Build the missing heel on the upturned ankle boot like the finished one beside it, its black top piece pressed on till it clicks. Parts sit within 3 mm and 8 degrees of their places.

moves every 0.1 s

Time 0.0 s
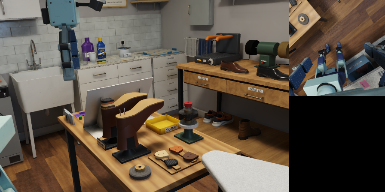C517 R457533418500600501516501401138e373458443

hold
B505501500
B516503500
B531506500
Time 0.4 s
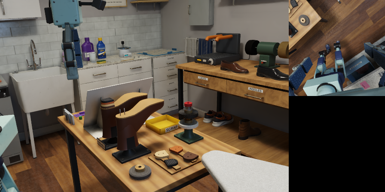C517 R460532419500600501516501401138e375458444

B544509500
B553511500
B556511500
B551510500
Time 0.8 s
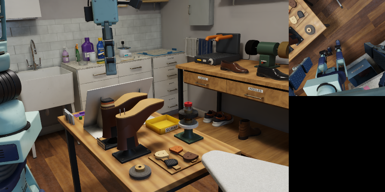C517 R483533428500600501516501401138e396458451

B543508500
B530506500
B514503500
hold
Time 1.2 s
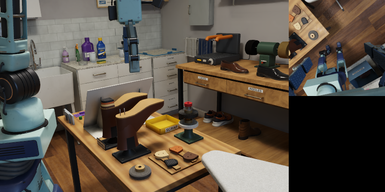C517 R494533432499600501516501401138e409458456

hold
hold
hold
hold
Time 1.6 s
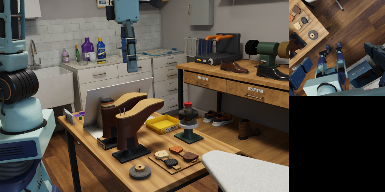C517 R493533431500600501516501401138e408458456

hold
R501503506500499500460
R503508515499498500460
R504515528499496500460
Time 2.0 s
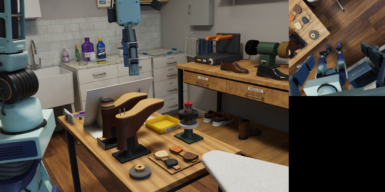C517 R493535435500600500518500402119e408458456

R506520538500494500460
R507523545500492500460
R508524547500490500472
R508525549500489499500
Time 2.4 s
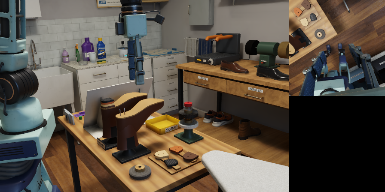C517 R496545455499600500530500405070e409458458

R508525549501489499500
R507525549501488500500
R508526548501488500500
R508526547500489500500
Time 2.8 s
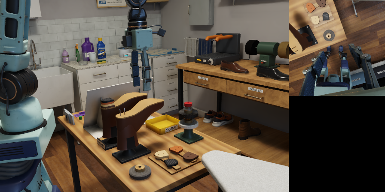C517 R498555474500600500545500410070e415459460

R507525547500491500500
R507523546501492499500
R507521542501494499500
R505516532501496499500
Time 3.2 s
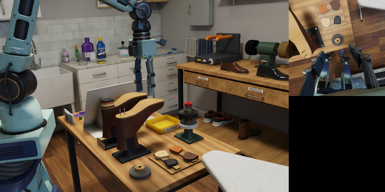C517 R501566495500600500555500417070e425462463

R503511520
R501504508
R500501502
hold
hold
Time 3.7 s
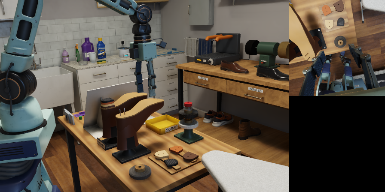C517 R501568498500600500556500417070e428463464

hold
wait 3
R505504500
R511510502500499500500
R521520505500498501500
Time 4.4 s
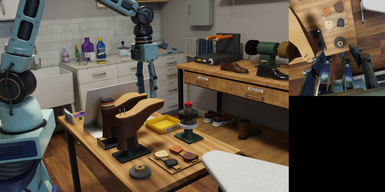C517 R503570499500600500556500417070e430464465

R528528506500497500500
R531535507500495500500
R531540507500495500500
R531542507500495499500
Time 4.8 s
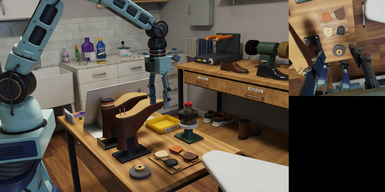C517 R516584502499600500561501421070e447473467

R529543506500495499500
R527544506500495499500
R526545506500495499500
R525546506500496499500
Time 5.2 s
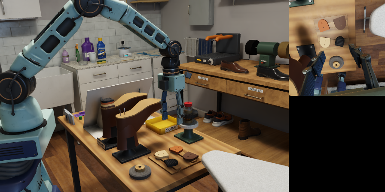C517 R528603505499600500567501426070e462487470

R524546505500496499500
R523546505501496498500
R522547505501497498500
R520545504500498499500
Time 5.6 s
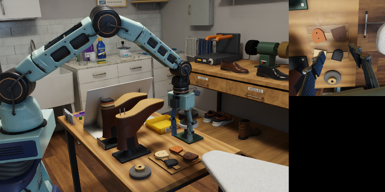C517 R538623507499600500571500429070e474503474

R517541504500498499500
R512529503
R508519502500499499500
R505508501
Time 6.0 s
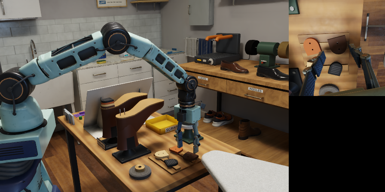C517 R543637509500600500572500431070e479516477

R501503500
hold
hold
R503506500
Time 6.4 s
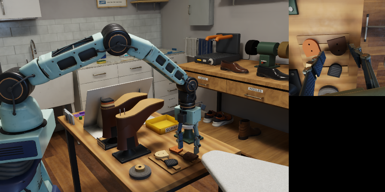C517 R543638509500600500572500431070e479517477

R504513500500501500500
R503517500
R501515500
R500509500
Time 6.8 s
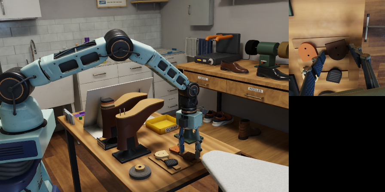C517 R545643508500600500572500430070e481522478

hold
hold
hold
R500500500500500500478
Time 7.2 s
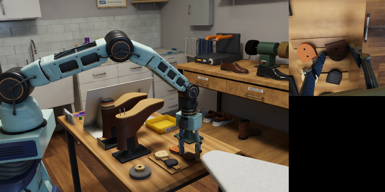C517 R545645508500600500572500430070e481522478

hold
hold
hold
hold
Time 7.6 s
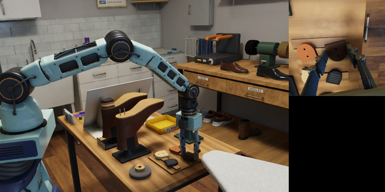C517 R545645508500600500572500430055e481522478

hold
R500496500
R500489500500500500490e499493495
R497476501
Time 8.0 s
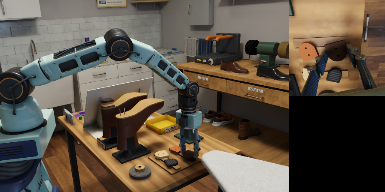C517 R545643509500600500572500430054e481521477

R492464503
R486455505500501500500
R481450507500502501500
R479450508500503501500
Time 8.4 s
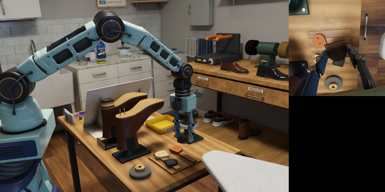C517 R538622511501600500570500429054e474505475

R479449509500503501500
R477450509500503501500
R476452509500503501500
R473453510500503501500
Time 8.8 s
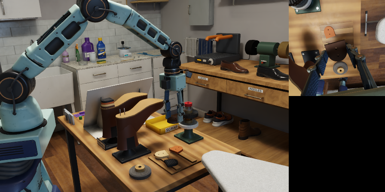C517 R529603514501600500568500426054e463489475

R470456511500503501500
R466460513500504501500
R461466515500504501500
R456474517500504501500
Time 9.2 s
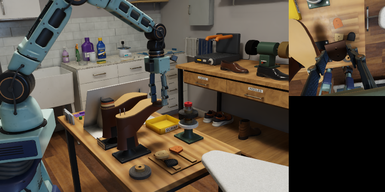C517 R512584520501600500563500422054e449476474

R453484518500504501500
R451495519500504501500
R453506518500503500500
R462512514500502500500
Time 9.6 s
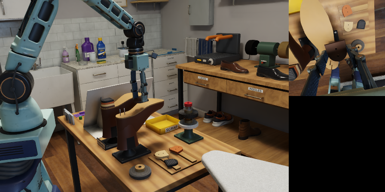C517 R491583527501600500559500419054e436468476

R475511509500501501500
R487506505
R495503502
hold
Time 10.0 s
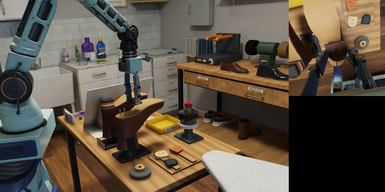C517 R486586529500600500558500419054e434467477

hold
hold
R495500499
R488501496
R478502494
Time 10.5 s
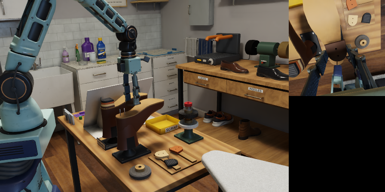C517 R484586528500600500558500419054e432466476

R473502492500501500500
R476502493
R484502495
R492504498
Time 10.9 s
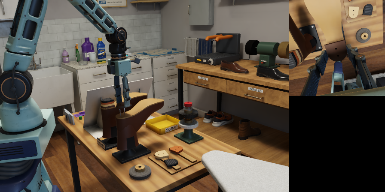C517 R474587525501600500558500418054e426463474

R497507499
R500509500
R501508500
R500505500
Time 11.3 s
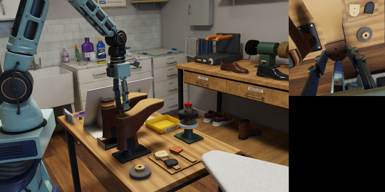C517 R474590525500600500558500418054e427464475

hold
hold
R500500500
R500501500
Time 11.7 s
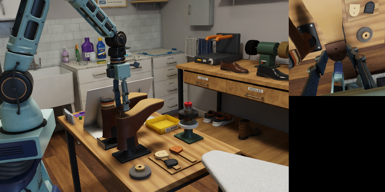C517 R474591525500600500558500418054e428464475

R500507500
R500513500
R501516500
R500514500
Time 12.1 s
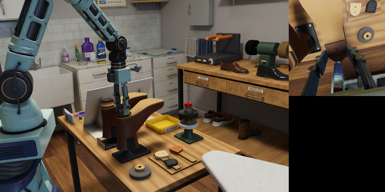C517 R474596524500600500558500418054e431465477

R500508500
hold
hold
R500501500500500500513
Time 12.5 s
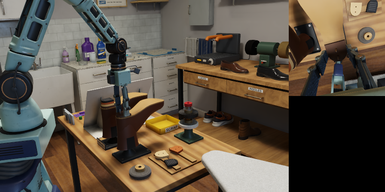C517 R474597524500600500558500418054e432466477

hold
hold
hold
R500498500
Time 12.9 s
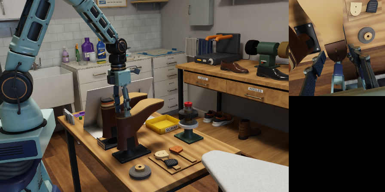C517 R474597524500600500558500418067e432466477

R500492500
R502485499
R508476494
R517472488500501500500
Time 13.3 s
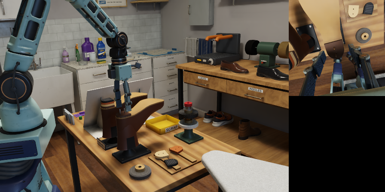C517 R476590523500600500557500418067e428464475

R529484480500503500500
R540501475500506500500
R544516475500507501500
R541525480500508500500
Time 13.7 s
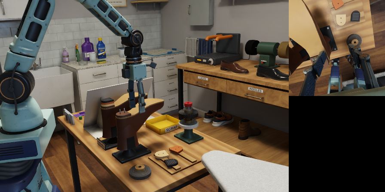C517 R493591513499600500550501414067e435467473

R537533485500508499500e537522500
R533539491500508499500
R528544497500508499500
R523548501500507499500
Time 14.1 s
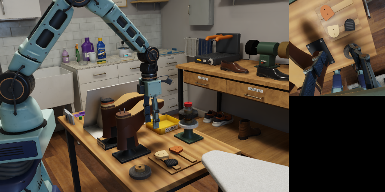C517 R507609510499600500539501408067e451477474

R519550505500506499500
R516549507500504499500
R512549509500503499500
R509544510500503499500
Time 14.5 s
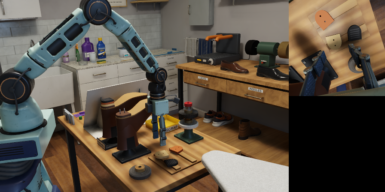C517 R513630513499600500534500406067e464492481

R506533507
R503520505
R502509502
hold
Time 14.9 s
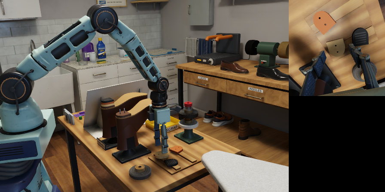C517 R514638515500600500532500405067e468499484

hold
hold
hold
R500506501
R500513501
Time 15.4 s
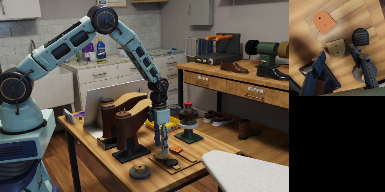C517 R514639515500600500533500405067e469500485

R500517501
R500516500
R500509500
hold
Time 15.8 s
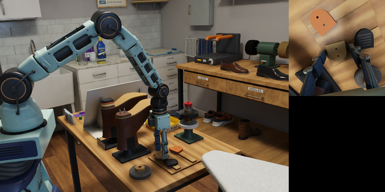C517 R514645515500600500533500405067e471504486

R500500500
hold
R500500500500500500478
hold
hold
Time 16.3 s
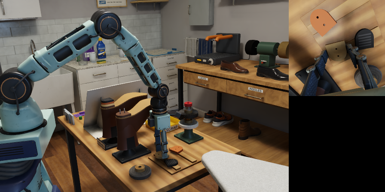C517 R514645515500600500533500405053e471504486

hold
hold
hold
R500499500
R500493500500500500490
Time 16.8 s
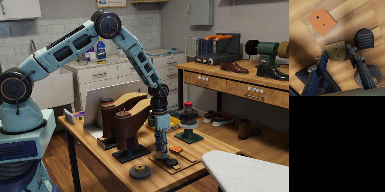C517 R514645515500600500533500405052e471504486

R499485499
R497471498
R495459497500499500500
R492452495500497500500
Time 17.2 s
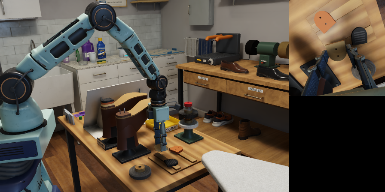C517 R514635515500600500533500406053e466495483

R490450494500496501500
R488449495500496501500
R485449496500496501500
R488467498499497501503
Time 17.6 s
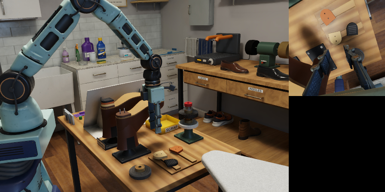C517 R508611512500600501539500408042e454480477

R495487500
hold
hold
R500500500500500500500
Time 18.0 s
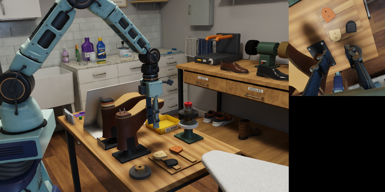C517 R507608512500600500540500408045e452479477

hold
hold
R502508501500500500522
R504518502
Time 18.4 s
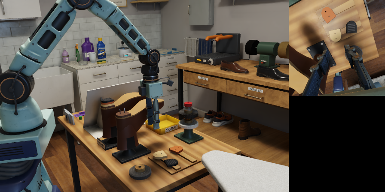C517 R507609512500600500540500408045e453479477

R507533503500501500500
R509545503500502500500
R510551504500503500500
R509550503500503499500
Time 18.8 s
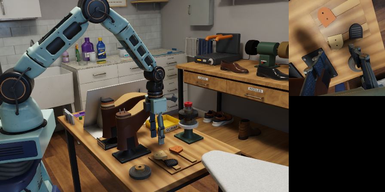C517 R511629514499600500537500407067e462490482

R506538502
R503523501
R501510501
hold
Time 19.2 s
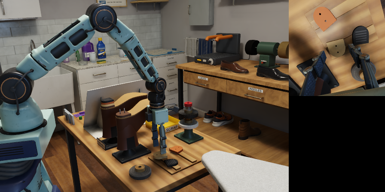C517 R512638515500600500536500407067e467498485

hold
hold
R500506500
R501513500
R501516500
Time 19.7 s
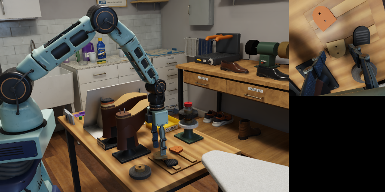C517 R512641515500600500536500407067e468500486

R501515500
R500509500
hold
hold
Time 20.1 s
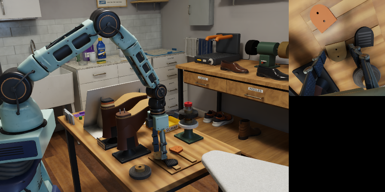C517 R512645515500600500536500407067e470503487

R500500500500500500478
hold
hold
hold
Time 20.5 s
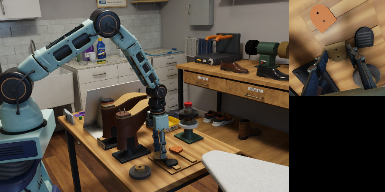C517 R512645515500600500536500407052e470503487

hold
hold
R500499500
R500493500500500500490
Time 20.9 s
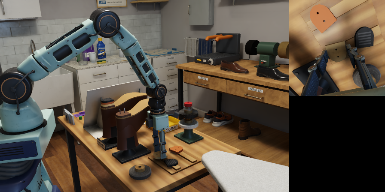C517 R512645515500600500536500407052e470503487

R499485500
R497472498
R496460497500499500500
R493452496500498501500
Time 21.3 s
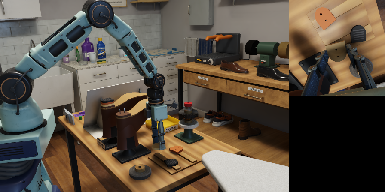C517 R511631514501600500537500407052e465495484

R491449495500497501500
R488450495500497501500
R486450496500496501500
R483451499500495501500
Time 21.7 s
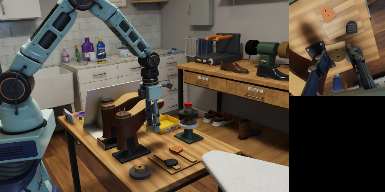C517 R506609512501600500542500409052e453480477

R480453501499494501500
R475456505499494501500
R470461509500493501500
R464469515500493500500
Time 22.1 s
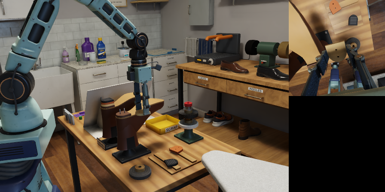C517 R496592514500600500550500413052e438469473

R459478520500493500500
R459490522500494501500
R463500522500496501500
R473504517500498501500
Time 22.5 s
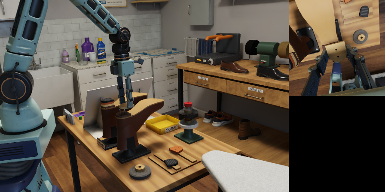C517 R477587523501600500557499418052e427464474

R482504512
R492503505
hold
hold
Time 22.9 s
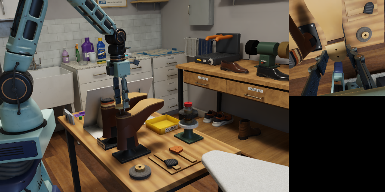C517 R474588525500600500558500418052e426464475

hold
hold
hold
R501500500
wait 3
R500503500
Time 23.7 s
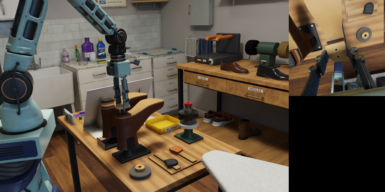C517 R474588525500600500558500418052e426464475

R500507500
R500511500
R500513500
R500514500
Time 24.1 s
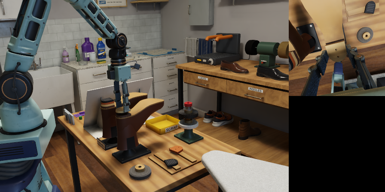C517 R474593525500600500557500418052e429465476

R500513500
R500509500
hold
hold
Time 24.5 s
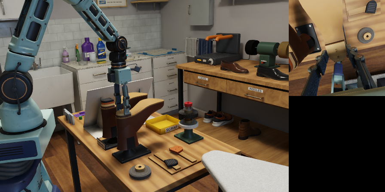C517 R474595525500600500558500418052e431466477

R500502500500500500512
hold
hold
hold
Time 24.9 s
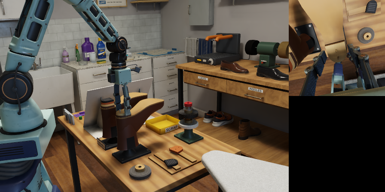C517 R474596525500600500558500418064e431466477

R500500500
hold
R500496500
R500490500
R506482498500504500500
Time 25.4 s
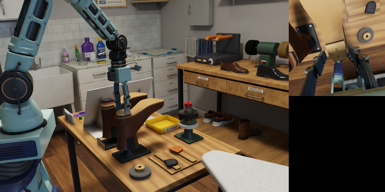C517 R474594525500600500558500418064e430465477

R517476494500510500500
R531480489500520500500
R543491485501530500500
R546500484501538500500
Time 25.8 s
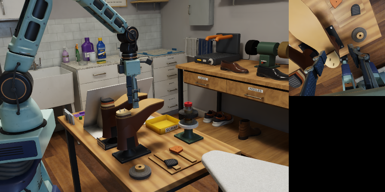C517 R489587520500600500525500403064e431466475

R544503485500542500500
R538506488500543499500
R535509491500543499500
R530513495500543499500e521514509
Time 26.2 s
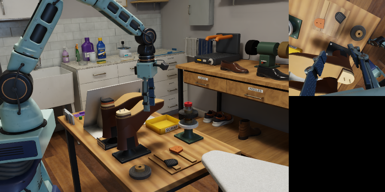C517 R506590516499600500461500408064e440471479

R528516497500544499500
R524519499500543499500
R522522501500544499500
R520526504500544499500
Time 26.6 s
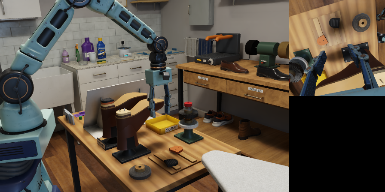C517 R516599516499600500413499451064e449479485

R518530506501543499500
R517534508501543499500
R516537509500543499500
R517541511500544499500
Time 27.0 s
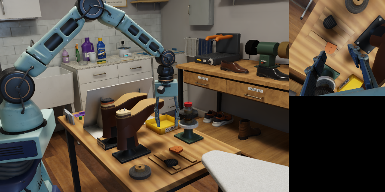C517 R523614520499600500401499514064e456489494

R518544513500543499500
R518544512500539499500
R517543512500533498500
R514536510501523498500
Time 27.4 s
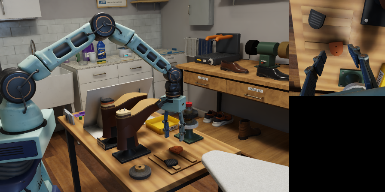C517 R531633525500600499422500563064e463507505

R509525507501511499500
R506513503
R502505501500500499500
hold
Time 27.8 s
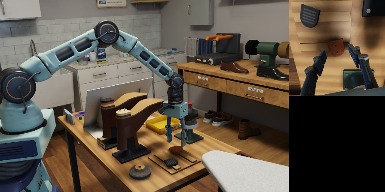C517 R533638526500600500426500568064e466514507

hold
R500499500
hold
R500501500
R501507500500502500500
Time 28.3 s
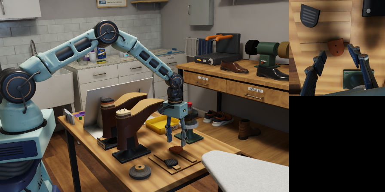C517 R533638526500600500426500568064e466514507

R502513499500503500500
R501516499
R500516499
R500510500
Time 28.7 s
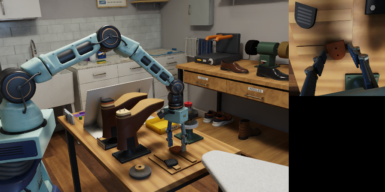C517 R533645526500600500428500569064e467518507

hold
hold
hold
R500500500500500500478
hold
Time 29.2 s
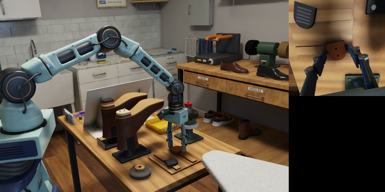C517 R533645526500600500428500569062e467519507

hold
hold
hold
hold
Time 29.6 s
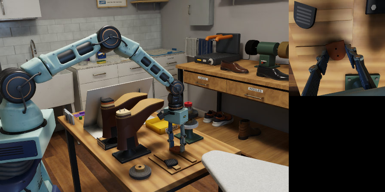C517 R533645526500600500428500569049e467519507

R500499500
R500493500500500500490
R500484499500499500500
R496470496500494500500
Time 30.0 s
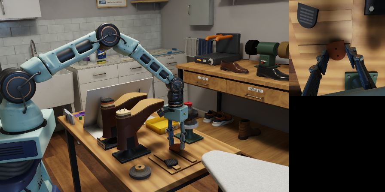C517 R533642526500600500428500569048e467516507

R492459492500487501500
R488452489500477501500
R486450486499468501500
R483452486499462501500e484458474
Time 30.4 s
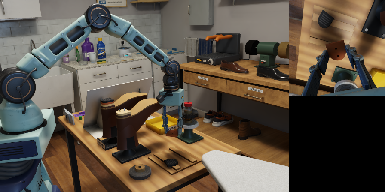C517 R528620520501600500407501536048e460499501

R482455487499458501500
R481459489499456501500
R480465493499456501500
R479470495499455501500
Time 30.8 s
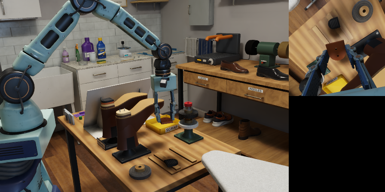C517 R520604517501600500402501479048e453484490

R479474496499456502500
R478477498499456501500
R477479500500456501500
R474481502500455501500
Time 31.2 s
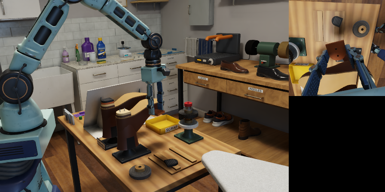C517 R509593515501600500443501418048e445475482

R473484502499456501500
R470487505499455501500
R467489507499455501500
R463493510499456501500
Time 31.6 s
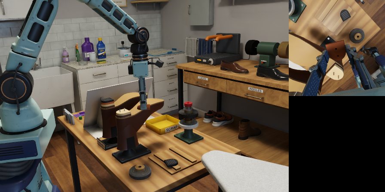C517 R496587517501600500506500400048e437468476

R458496513500457501500
R456500515500461501500
R458503516500469501500
R467505513500482501500
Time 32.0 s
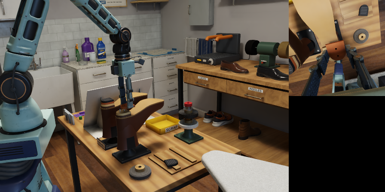C517 R477587523500600500556500417048e428464474

R480504509500493501500
R491502504
hold
hold
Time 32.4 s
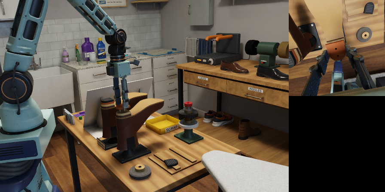C517 R474588525500600500558500419048e426464475

hold
R500503500
R500505499
R500507499
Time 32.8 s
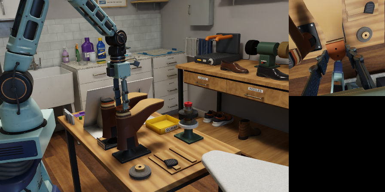C517 R474590525500600500558500419048e427464475

R501509500
R500510500
R500509500
R500506500500500499500
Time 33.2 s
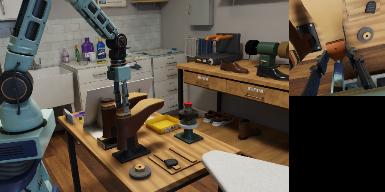C517 R474593525500600500558501419048e429465476

hold
hold
R500504500499500500512
hold
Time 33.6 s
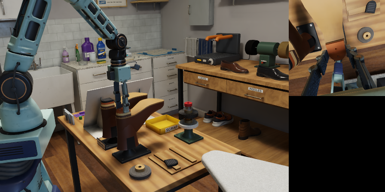C517 R474593525499600500558501419050e429465476

hold
hold
R500498500
R500492500
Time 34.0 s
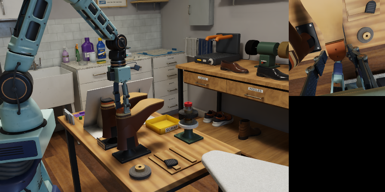C517 R474594525500600500558500419061e429465476

R503485499500498500500
R514481492500489500500
R526481485500477500500
R531490482500465500500
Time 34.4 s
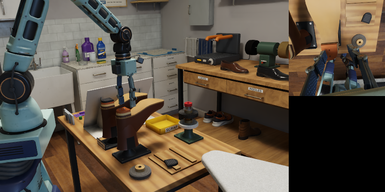C517 R482586521500600500576500435061e428464473

R530501483500458500500
R528508485499455500500
R526512486499454500500e526512487
R524515487499454500500
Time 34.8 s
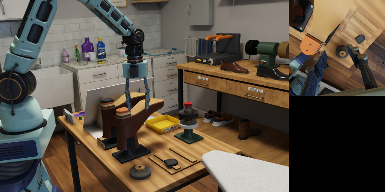C517 R493589514500600500600500496061e438468468

R524517487500453500500
R522521487500453500500
R522524487500454499500
R522527488500454499500
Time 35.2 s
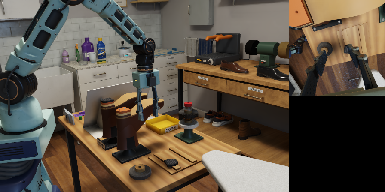C517 R502597510500600500584500554061e450475462

R523530488500454500500
R523535487499453500500
R524539487499454499500
R524544487500457499500
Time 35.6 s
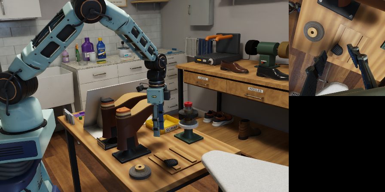C517 R514615504500600500522500598061e464488456

R523547487500461500500
R522547487500464500500
R520543489500469499500
R515533492500481499500
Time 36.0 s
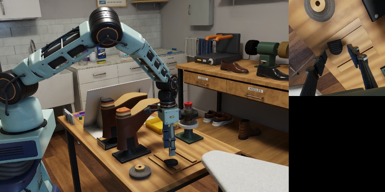C517 R522632499499600500476500597061e475506451

R509521495500492499500
R504509497
R501502499
hold
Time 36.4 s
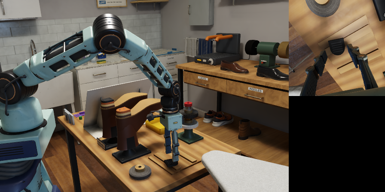C517 R525638498500600500469500595061e478510450

hold
R499505500500503500500
R499511501500504500500
R499516501500503500500
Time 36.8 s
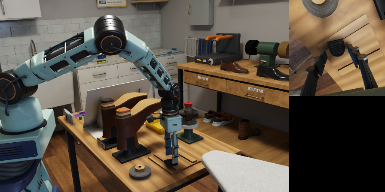C517 R524640498500600500472500596061e478511451

R499516500
R500510500
hold
hold
hold
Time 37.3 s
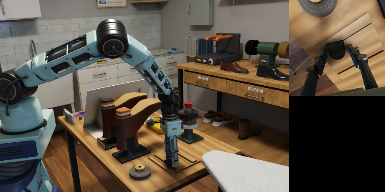C517 R524644498500600500473500596061e479514452

R500500500500500500478
hold
hold
hold
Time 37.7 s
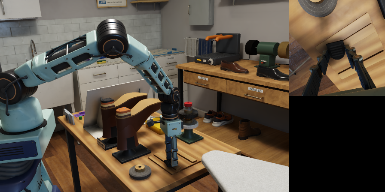C517 R524644498500600500473500596046e479514452

hold
hold
R500496500500500500492
R499489500
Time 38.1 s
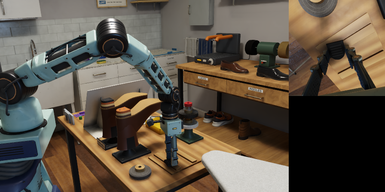C517 R524643498500600500473500596044e479514452

R496477502500505500500
R491464505500513500504
R485456508500524500500
R481453510500535500500
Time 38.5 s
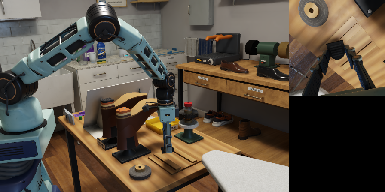C517 R521630500501600500493500600044e474502453

R480454512500542501500
R481459511500544501500
R482461510501545501500
R482462510501545500500
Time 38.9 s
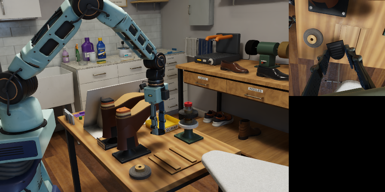C517 R511609505501600500561499579044e461485459

R483464509500545500500
R483466510500546501500
R482471510501545501500
R480473511501546500500
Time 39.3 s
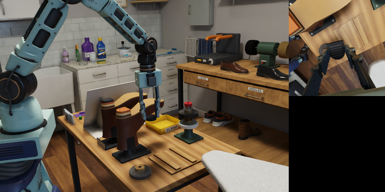C517 R503595509500600501597499523044e449474464

R478476512500546500500
R475480514500545501500
R472485516500546501500
R468490518500545500500
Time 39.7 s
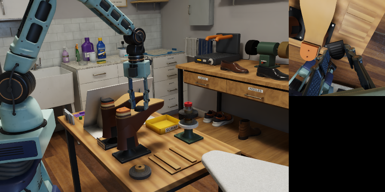C517 R492587515500600500590500456044e436467470

R463494521501542500500
R460500523501538500500
R465504519500528500500
R475504514500515500500
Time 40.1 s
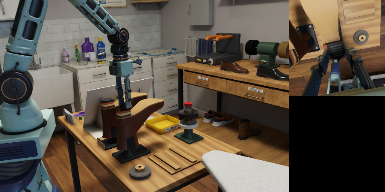C517 R476588523501600499559499419044e426464474

R486502508
R494501503
hold
hold
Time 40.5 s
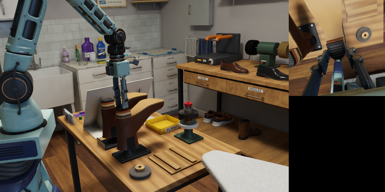C517 R474588525500600500558500418045e425463475

R501503500500500501490
R501506500500501500500
R501508500
R500509500
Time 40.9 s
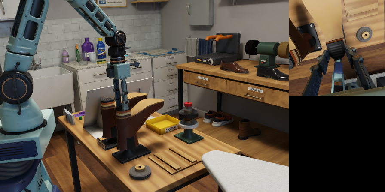C517 R474590524500600500557500418045e427464476

R500510500
R500514500
R500514500
hold
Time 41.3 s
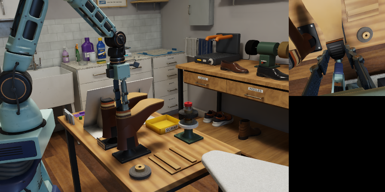C517 R474591524501600501557500418046e427464476

hold
R500510501
R500506501
R500502501
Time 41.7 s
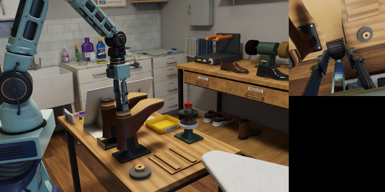C517 R474591524500600501557501418046e427464476

R500498501
hold
hold
R500498501499500500534
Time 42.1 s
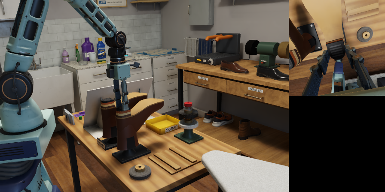C517 R474590524500600501557500418046e427464475

hold
R500499500
hold
hold
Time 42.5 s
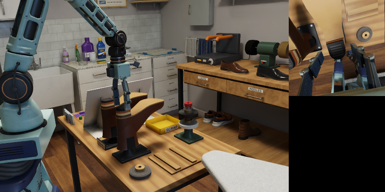C517 R474590525500600500557500418080e427464476

hold
R500499500
R500494500
R499487499
R498475498
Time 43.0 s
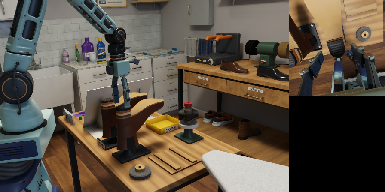C517 R473586524500600500557500418080e425463475

R495464496
R490461493
R486464490
R488475491
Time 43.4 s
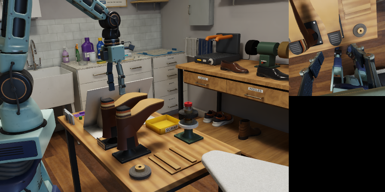C517 R469570521501600500557500418080e413459469

R492485494
R496494497
hold
hold
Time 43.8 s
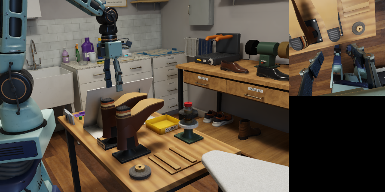C517 R468567520500600500557500418080e408458468

hold
hold
hold
hold
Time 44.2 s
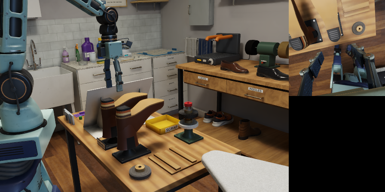C517 R468568520500600500557500418080e409458468

hold
hold
hold
hold
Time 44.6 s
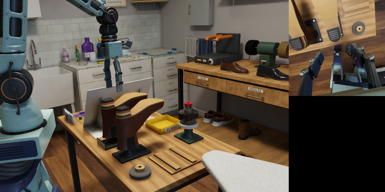C517 R468568520500600500557500418080e409458468

done
